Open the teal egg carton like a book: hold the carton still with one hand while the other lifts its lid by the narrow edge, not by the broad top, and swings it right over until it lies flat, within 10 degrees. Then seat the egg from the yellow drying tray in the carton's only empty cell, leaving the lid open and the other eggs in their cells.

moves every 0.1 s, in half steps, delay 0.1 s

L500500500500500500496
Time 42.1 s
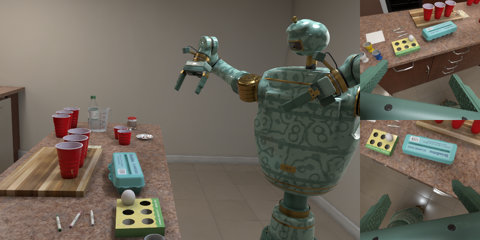C511 R510537575463586465432500573110e543508663 L576532472420557521535515592110e679541443

R496502495 L498498501
R486504489499500503500 L493496503499500503489
R469508477495502504500 L486494507496500506500
R450514464495504507500 L478494509495500507484
R433520457492504511500 L469492510495500507500
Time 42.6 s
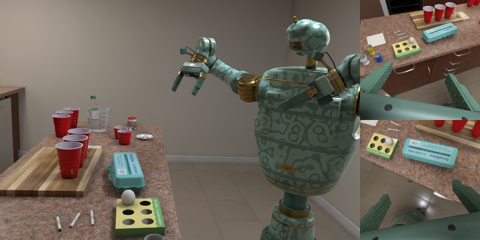C511 R503538571461585464433500574110e537509660 L574531473419555520535518592079e676541443

R419524452488504517500 L464490513494498510484
R412524460485504520500 L463486516493498512500
R412524474482502522500 L461486516491500513484
R415522490479502526500 L461486516491500513500
R422520504478500528500 L461486516493500512484
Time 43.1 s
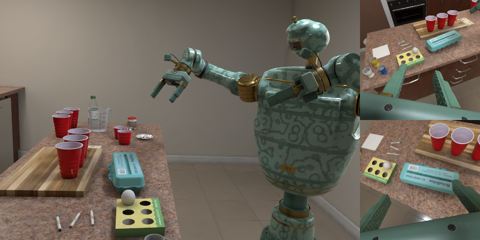C511 R481545562447571454434499576110e530516656 L563528477413547516532528591047e667541443

R430516520478498528500 L462486514493500512500
R438510532478496528500 L462486514490500511484
R447506541480494527500 L462486514490500511500
R453504549484492526500 L462486514492502511492
R460502550484490523500 L462488514492502511500
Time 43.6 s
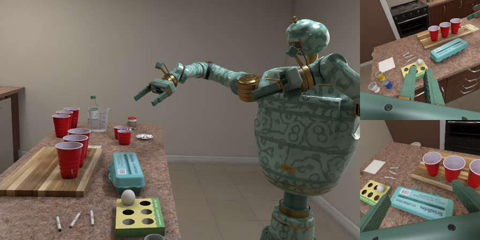C511 R465549570435548441431497573110e540517663 L553525481409540513529538588004e658541445

R465498548487488519500e533500517 L462486514490502511495
R471494545490488516500e526472508 L460486513490502511500
R475492541493488512500e514428489 L460486510490502511500
R479490535494488512500e503392465 L462486509490502511500
R480484532496488511500e493398454 L462488509491504509500
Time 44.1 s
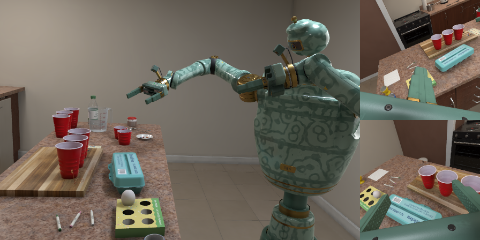C511 R457548581436533431425493566110e545503662 L542522484406532512527549583000e649541447

R485484525498482505500 L460488510490506507500
R483482528500480504500 L459488511490506507500
R483480530502476504500 L460490510491504509500
R483474530503472501500 L460488510491506509500
R484470526505468496500 L461488508488506508500
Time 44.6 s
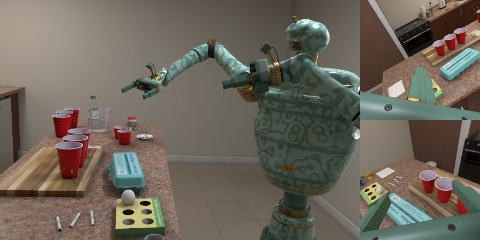C511 R453543589450532419414490550110e540488650 L531519487405526514527557577000e640540450

R485468519507466492500 L461490506489508505500
R486468513509466491500 L461490506489508505500
R487468511511468490500 L461490506489508505500
R490468507510470489500 L465490506491508504500
R492472502510474489500 L469492504493508503500
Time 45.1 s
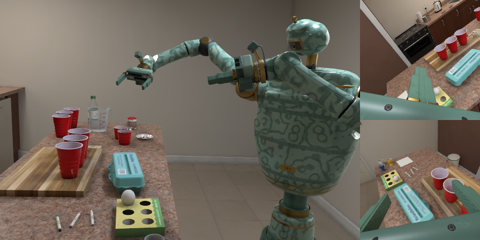C511 R449535593479542412402496521110e529488641 L521517488405524518530566569000e633537454

R496478500507480492500 L477494502493506503500
R498484501504488494500 L485496501
R501490502503494496500 L492496502499502503500
hold
R500498500
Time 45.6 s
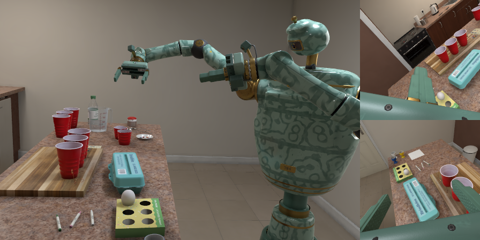C511 R448531593491547412401500511110e524491637 L516516489405522521531569566000e630536456

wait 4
L503498501
hold
hold
hold
R502502499 L502502499
R500508500e499518507 L502510499e499508498
R500516500e501536515 L500518500e498516496
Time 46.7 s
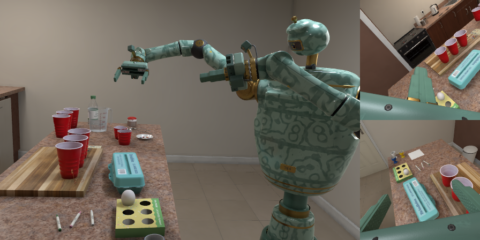C511 R448533593490547412401500511110e524492637 L517517489405522521530569566000e630537455

R500526500e502546517 L500526500e497524495
R500534500e501550515 L500534500e497532493
R500542500e500556513 L500544500e496542491
R502548499e499560512 L500550500e496548491
R502556499e499564512 L500556500e497554490
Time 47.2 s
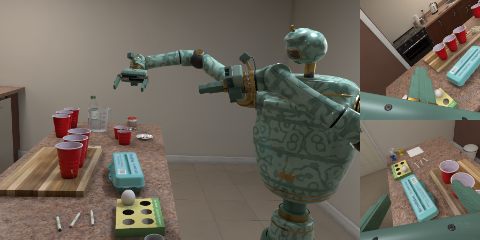C511 R447543593490547412401500511110e525506641 L516527488405522521530569566000e629547453

R500552500e499560507 L500554500e495552489
R500548500e497556504 L500548500e495550489
R500544500e498552501 L501544497e493546490
R502544499e498550501 L502544499e493546490
R502542499e498548501 L502544499e493546490
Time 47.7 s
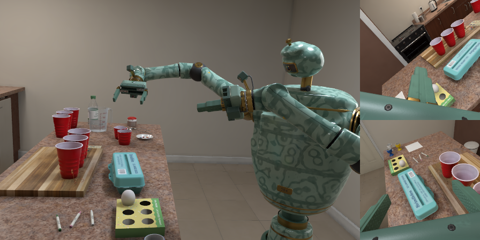C511 R447557593491547412401500511110e524521643 L516542488405522521531569566000e628560450

R501540502502500499500e499546498 L500540500e493544490
R501542502e498546496 L500540500e492544488
R500546500e498548496 L501544502501500497500e492546488
R502546499e499550498 L502548499e492548488
R502542499e499546498 L500542500500500500500e492546488
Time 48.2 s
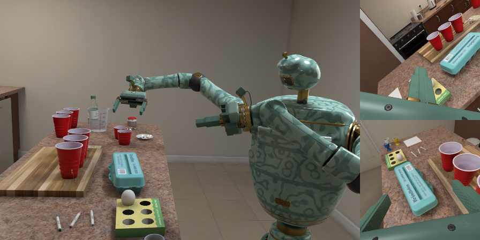C511 R447568593491548413401500511110e524533642 L516552488405523521531568566000e626573447

R503540501e498544496 L500540500e492544488
R501540502e498544496 L500540500e492546488
R500540500e497544495 L502542499e491546486
R500544500e498546496 L502544499e491548486
R502540499e498544496 L503542501e491544486
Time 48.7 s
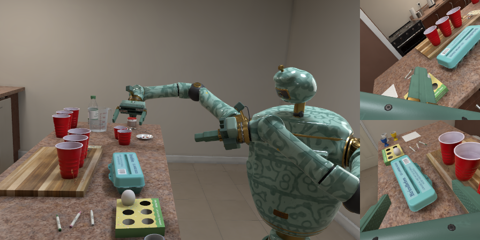C511 R447579593491548413401500511110e524545642 L516564488405523521531568566000e624585444

R503540501e500544496 L501538502e489544487
R503542501e499546494 L501542502e489546486
R500544500e499548494 L501544502e489548486
R500542500e499546494 L500542500e489546486
R503540501e500546496 L501540502e487546486
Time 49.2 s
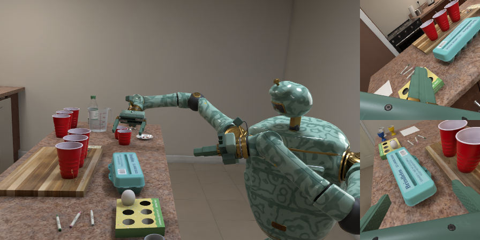C511 R447591592491548413401500511110e524557640 L516575488405523521531568566000e621597440

R504542503e500548496 L504540503e487546486
R504542503e500548496 L504540503e487544486
R503536501e500546496 L501536502e486540485
R503528501e501544493 L502528504e484534485
R502520504498500501500e500536496 L504518503498500501500e488526488
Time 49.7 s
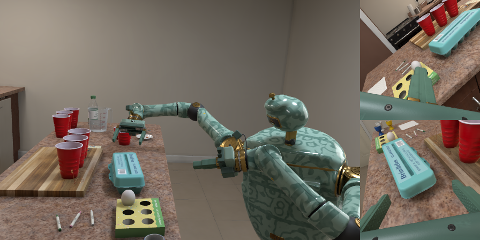C511 R447601593491548413401500511110e525569639 L516586488405523521531568566000e617608436

R502510504e500524500 L503508501e493514495
Re500512504 L504500503
hold
hold
hold
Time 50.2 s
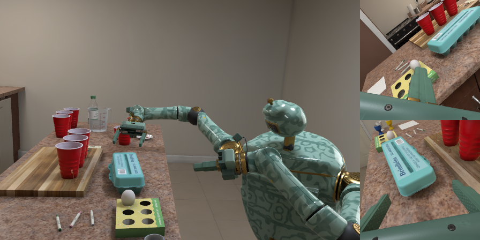C511 R448602593491547412401500511110e525573640 L517586489405523521531569566000e616610435

L500502500
R503502501500498500500
R502510499500494500500
R499522494502488499500
R497538488504480500500
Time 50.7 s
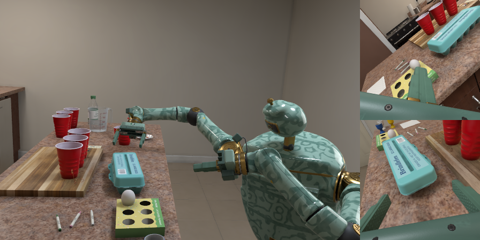C511 R448604593495547412400500506110e523574639 L517586489405523521531569566000e616610435

R497550484507474501500
R496558482507470501500
R496558482506470499500
R499552479504474500500
R503540474504480500500
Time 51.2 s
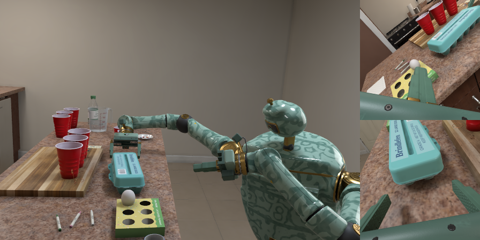C511 R446618588516552416402500481110e510583632 L516586489405523521531569566000e616610435

R508524470503488501500
R509512467
R509504467
R509500469500500500500
R508498470
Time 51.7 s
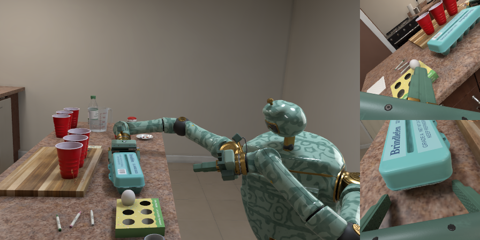C511 R449622579521553418403500475110e509585631 L517586489405523521531569566000e616610435

R508498474500500500496
R505498482
R504500489
R502500495
hold
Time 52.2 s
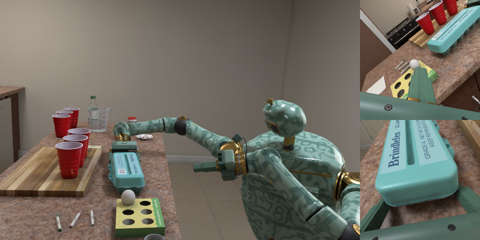C511 R450622575521553418403500475106e509584631 L517586489405523521531569566000e616610435

hold
R501500502500500500483
hold
hold
hold
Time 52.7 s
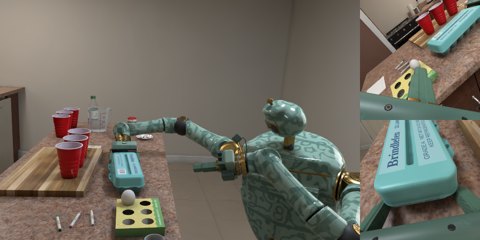C511 R449622575521553418403500475100e509584631 L517586489405523521531569566000e616610435

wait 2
R502498499
R505498497
R512500497
R517500494
R523500493 L500500500
R525500492502496499500 L494504501
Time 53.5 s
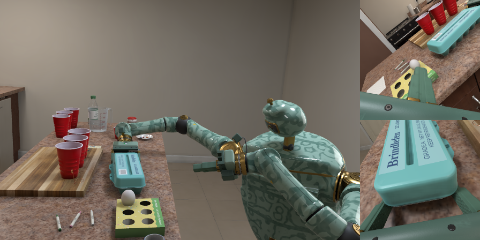C511 R452622574520553417403500476096e512582633 L516586489405523521531569566000e616610436

R523500493 L484508503
R519500493500496500492 L472514507
R513500496500496500513 L460520510
L452524510
R502498499 L445528511
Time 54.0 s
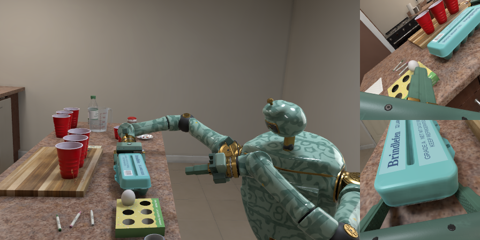C511 R456622572522553418403500474108e514581634 L508591490405523521531569566000e611612439

L443530512
R500498504497500499500 L442530513
R497498512490502498500 L442532513
R496498520485502496495 L442532513
R496498520482500495500 L443530512
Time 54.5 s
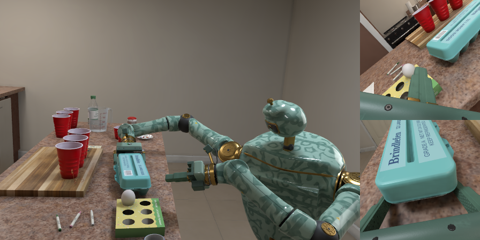C511 R455622575522548415403500475104e513582634 L492600494405523521531569566000e602616448

R498498514483500497481 L445528511
L452526510
L460520508501498502500
L474514506
L484508503
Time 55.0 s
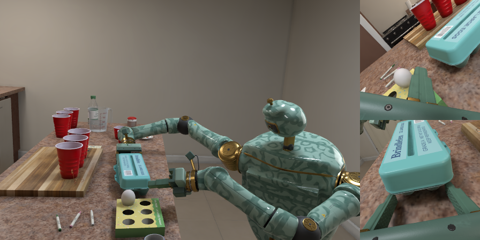C511 R455622576522541412403500475085e513584635 L480606496405523520530569566000e595618457

hold
L498500501
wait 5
R503500501
hold
R503498501
hold
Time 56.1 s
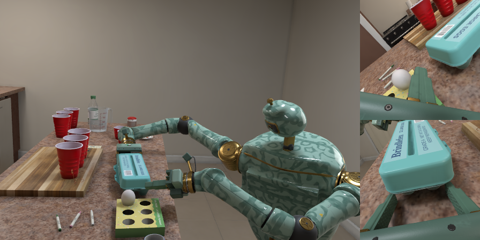C511 R455622576522541412403500475085e513584635 L479607496405522520530569566000e595618458

hold
L498502505
L490508511
L479516521
L471522527
L470524530e480500532
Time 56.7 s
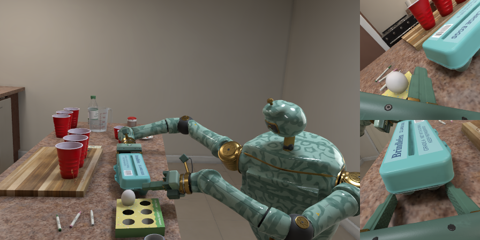C511 R455622576522541412403500475085e513584635 L475610500405522520530569566000e592619463

L474520528e483490524
L484512526e487488519
L491504522e491494518
L495498518e494496512
L498500514500502500500e495494504
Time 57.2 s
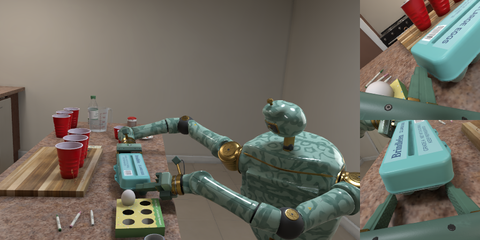C511 R455622577522541412403500476085e513584635 L470613506405522520530569566000e588617468

Le498494501
hold
hold
R501498497499498498500 L502496508
L503492507
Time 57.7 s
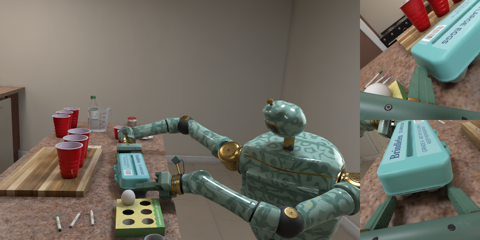C511 R455622577522541412403500475086e513584635 L470613506405522520530569566000e588616468

L504486509
R504498498 L507482510501502497500e500476496
L510478511e500468491
L514476511499502498500e501470488
L517478512498500496500
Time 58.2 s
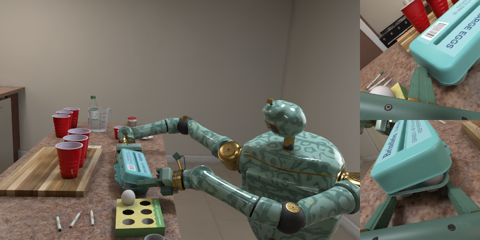C511 R455622577523541412403500475086e513584635 L472609507405524520531569566000e588611466

L517478512
L519478513501502497500
L522480514501504497500
L525482515500502496500
L525486515500502496500
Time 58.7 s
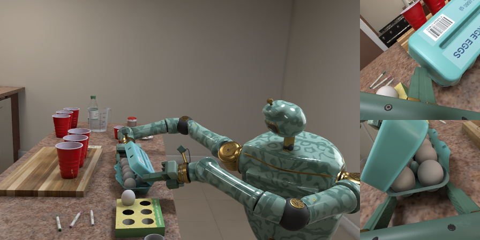C511 R455622577523541412403501475086e513584635 L477604508406527519533568565000e590607462

L528490516499502494500
L527492514498502492500
L519494511
hold
hold
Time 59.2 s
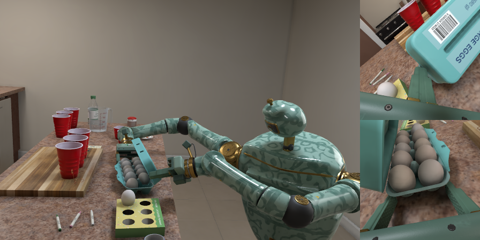C511 R455622577524541412403500474086e513584634 L481603510407532519536567565000e591604460

hold
L509496509499502498500
L514494511499502494500
L521494512498502492500
L526496512497502490500
L528500513498502487500
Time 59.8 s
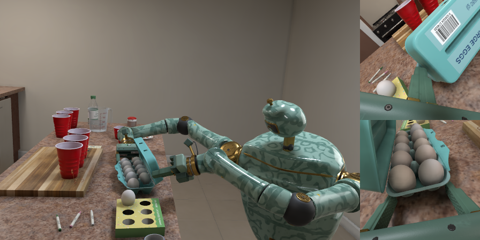C511 R455622577524541412403501474086e513584634 L485603511409537519540566564000e592600459

L528506513498502486500
L528512513497502484500
L527516514496500482500
L524520513497500484500
L521522512498502486500
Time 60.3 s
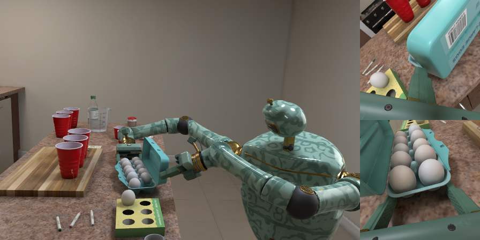C511 R455622577523541412403501475086e513584634 L491605513415549517548562562000e593595458

L518526509498502487500
L515526508498500487500
L512526507498500487500
L512526506498502487500
L509528505497502488500
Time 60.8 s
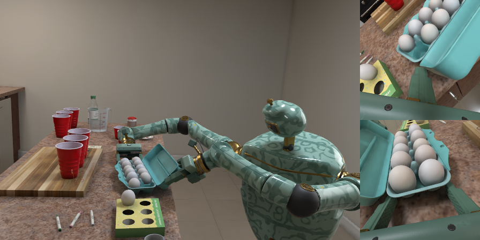C511 R455622577523541412403501475086e513584635 L495611515421558517555557561000e593594458

L506526504497500488500
L502522504497500490500
L502516504499500494500
L502510504500500496500
hold
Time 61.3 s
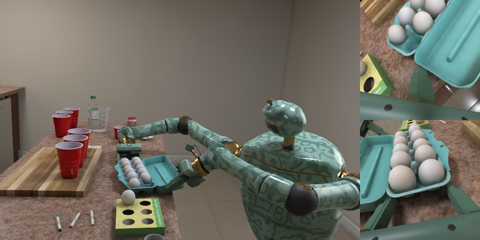C511 R455622577523541412403500475086e513584635 L496617515425564516559554560000e592594460

hold
R502496499498500501508 L505502496
L506502490
L511496481
L519490475
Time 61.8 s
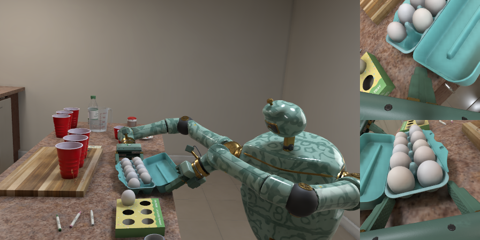C511 R455622576523540411403500475094e513584635 L497616512425564516559554560000e593594458

R500498504 L533480466
R499498512 L545468460500498500500
R496494524 L560456453500492500500
R493486532 L568450447500488500500
R494470534502502499500 L572450437500486500500
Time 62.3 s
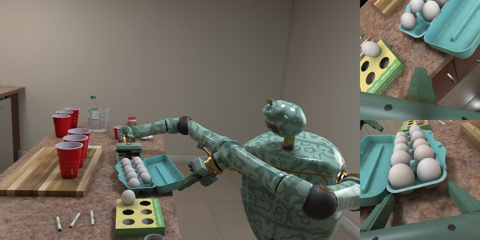C511 R454621581523540411403500475094e512584634 L509608502424564512556554563000e603589447

R493454528504504498500 L571450426500482500500
R498436510505506497500 L571452421499480498500
R503424488509508496491 L571452421499480498500
R508420461513512494500 L571452421499480498500
R511424439516514492478 L571452421500480500500
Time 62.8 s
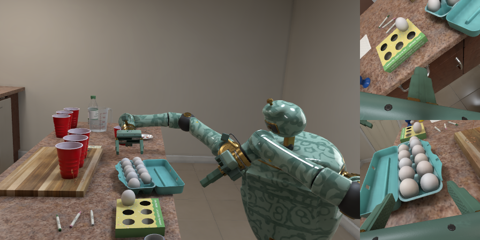C511 R453604581519546413402505482085e516577634 L527596482423564499545554571000e622581435

R513434425521516492500 L564456429500482500500
R515444417523518493492 L555464440499484498500
R517456412527518496500 L540474459501488497500
R517464407530516497500e513424454 L525482473500492500500
R519476402530516499500e511420439 L513492485500496500500
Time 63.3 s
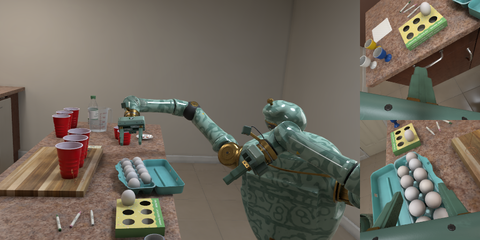C511 R457591559509565424401513498064e519561627 L540588468424564490536554576000e635577431

R520488399533516500500
R520498399531516500500e505436427
R522502398530516503500e495454429
R523508400530516503500e488470433
R522512403529516506500e482476426
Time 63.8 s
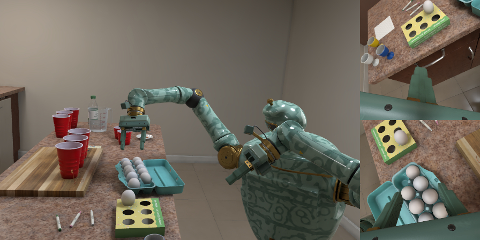C511 R462590532500585447402510516064e519545608 L540587467424565490536554576000e636576431

R521514401528516507500e482480422
R523514400524516508500e483484415
R524514402521518507500e486488411
R523514405520518508500e488494410
R522510407515518508500e478508417
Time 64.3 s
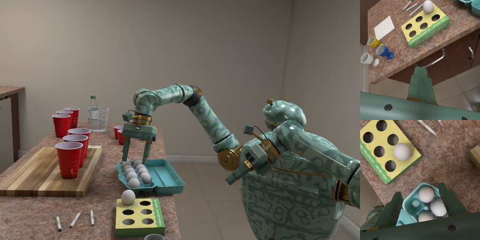C511 R468594506487594469405498532064e515541584 L540587467424565490536554576000e636576431

R521508414511518508500e466526430
R518506427508518507500e462536440
R514504442505514506500e468536451
R510500460503510505500e476528465
R507500477500506504500e483520479
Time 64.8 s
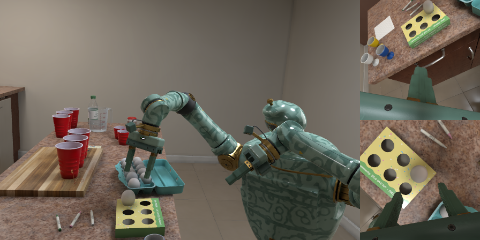C511 R472596489478595479411489544064e507549569 L540587467424565490536554576000e636576431

R504500489
hold
R501498502500500500500
hold
L501498502
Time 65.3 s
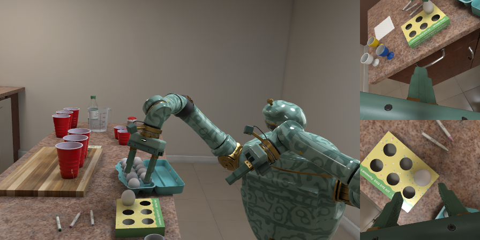C511 R472596487477595479412488545064e506550568 L540587467424564490536554576000e636576431

R499506498
R496516497500500500497e487516500
R492532497e476528501
R488542497500500500497e471534500
R485546496e472536498
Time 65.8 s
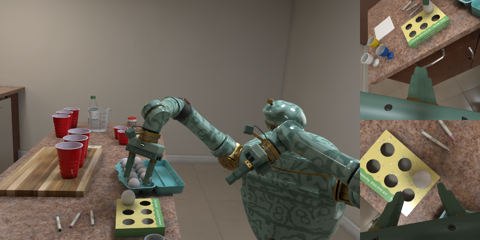C511 R471602486477595479412488545058e502555568 L540587467424565490536554576000e636576431

R487544495500500500497e473538495
R490538494e482528495
R493530495
R496520495
R497514499
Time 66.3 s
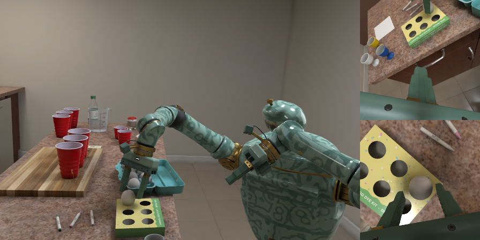C511 R468612485477595480412488545055e498561566 L540587467424564490536554576000e636576431

hold
hold
hold
R500498500500500500497
hold
hold
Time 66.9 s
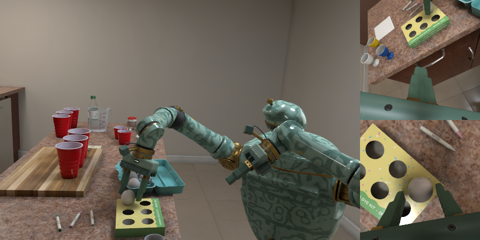C511 R468613485477595479412488545052e498561566 L540587467424565490536554576000e636576431

R503498501500500500497
hold
R501498502500500500497
hold
R501500502500500500497
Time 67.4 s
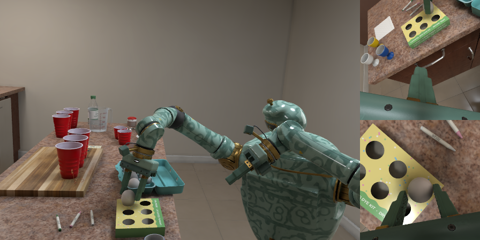C511 R468612485477595480411488545046e498561566 L540587467424565490536554576000e636576431

hold
R502498499500500500497
hold
R501498502
hold
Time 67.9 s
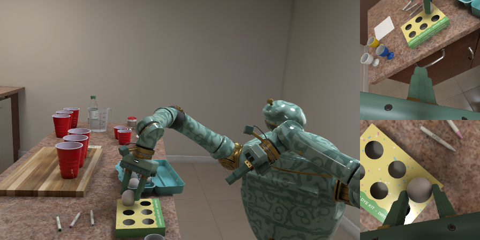C511 R468613484477595480411488545043e498561566 L540587467424565490536554576000e636576431

R501498502
hold
hold
R501490502
R501482502
R503468505
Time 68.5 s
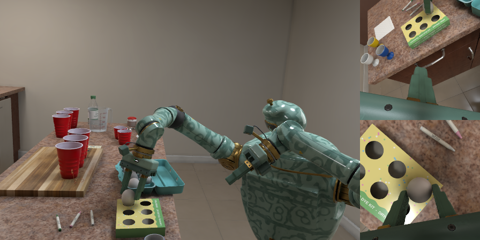C511 R468611485477595480411488545043e498561566 L540587467424565490536554576000e636576431

R506458513
R511450528
R515448544
R521456563
R527470580e502496581
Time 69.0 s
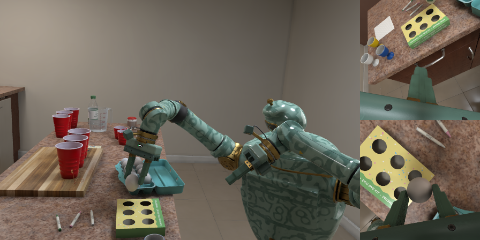C511 R471599493477595479411488545043e501555575 L540587467424564490536554576000e636576431

R529484593500500500500
R529494597
R531498592
R527500578
R519502558
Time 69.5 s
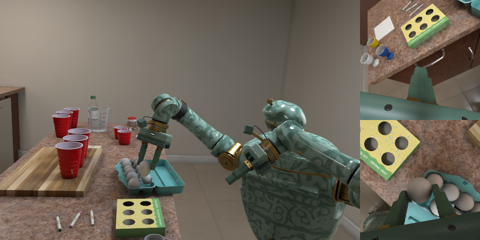C511 R478597516476595478411488545043e501559598 L540587467424564490536554576000e636576431

R514502538
R507500519
R503500507
R501500502
hold
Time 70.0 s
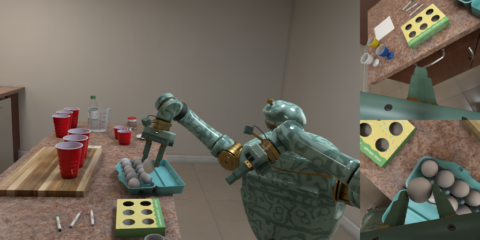C511 R480598521477595479411488545043e502561603 L540587467424565490536554576000e636576431

hold
hold
R503506501
R502516499
R499526498e489518501
R499534498
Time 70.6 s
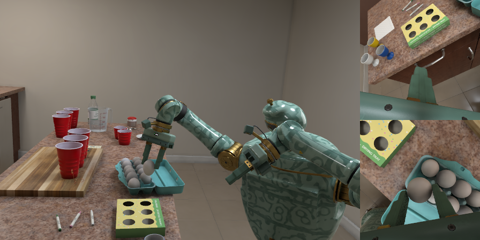C511 R480601521477595479411488545043e501562603 L540587467424564490536554576000e636576431

R500540500
R501540502
R503536501
R500530500
R500524500
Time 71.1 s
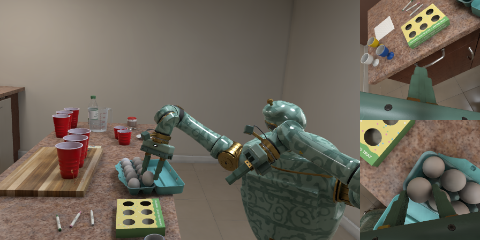C511 R480612521477595479411488545043e499567604 L540587467424565490536554576000e636576431

R501516502
R503510501
R503506501
hold
hold
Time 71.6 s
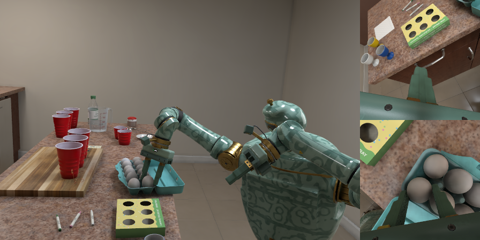C511 R480614521477595479411488545043e498568604 L540587467424565490536554576000e636576431

R500502500
R500504500500500500505
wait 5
R501500502
R501496502
R502490504
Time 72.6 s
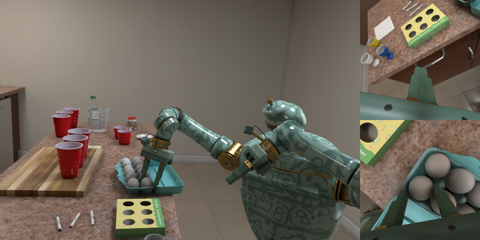C511 R480615521477595479411488545047e498568604 L540587467424565490536554576000e636576431

R504478503
R504468505500500500505
R509452509
R512436512500500500510e512480503
R518422514
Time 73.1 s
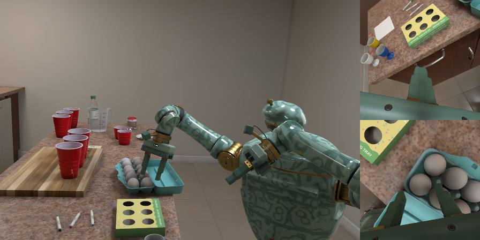C511 R481606522477595479411488545061e500565605 L540587467424565490536554576000e636576431

R520416515500500500506
R518420514
R515430513
R511450510
R508466507
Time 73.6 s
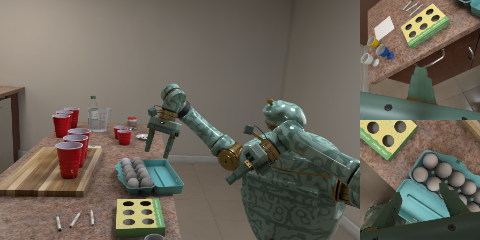C511 R485587525477595479411489545067e506557605 L540587467424564490536554576000e636576431

hold
R501494502500500500503
hold
hold
hold
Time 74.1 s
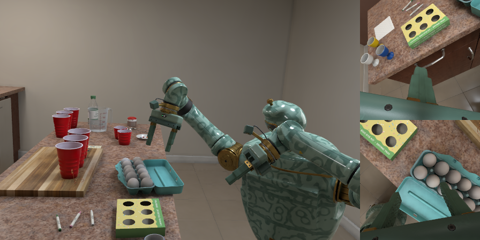C511 R485584526477595479411489545070e507555605 L540587467424565490536554576000e636576431

hold
hold
hold
hold
hold
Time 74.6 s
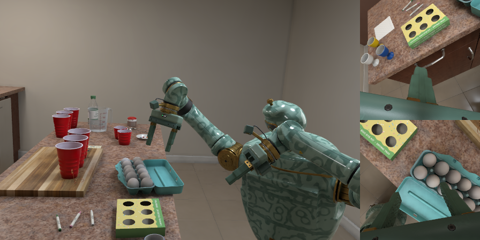C511 R485584526477595479411489545070e507555605 L540587467424564490536554576000e636576431

hold
hold
hold
hold
hold
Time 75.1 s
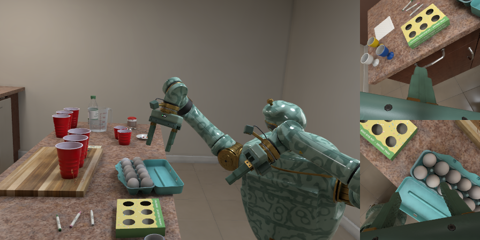C511 R485584526477595479411489545070e507555605 L540587467424564490536554576000e636576431

done
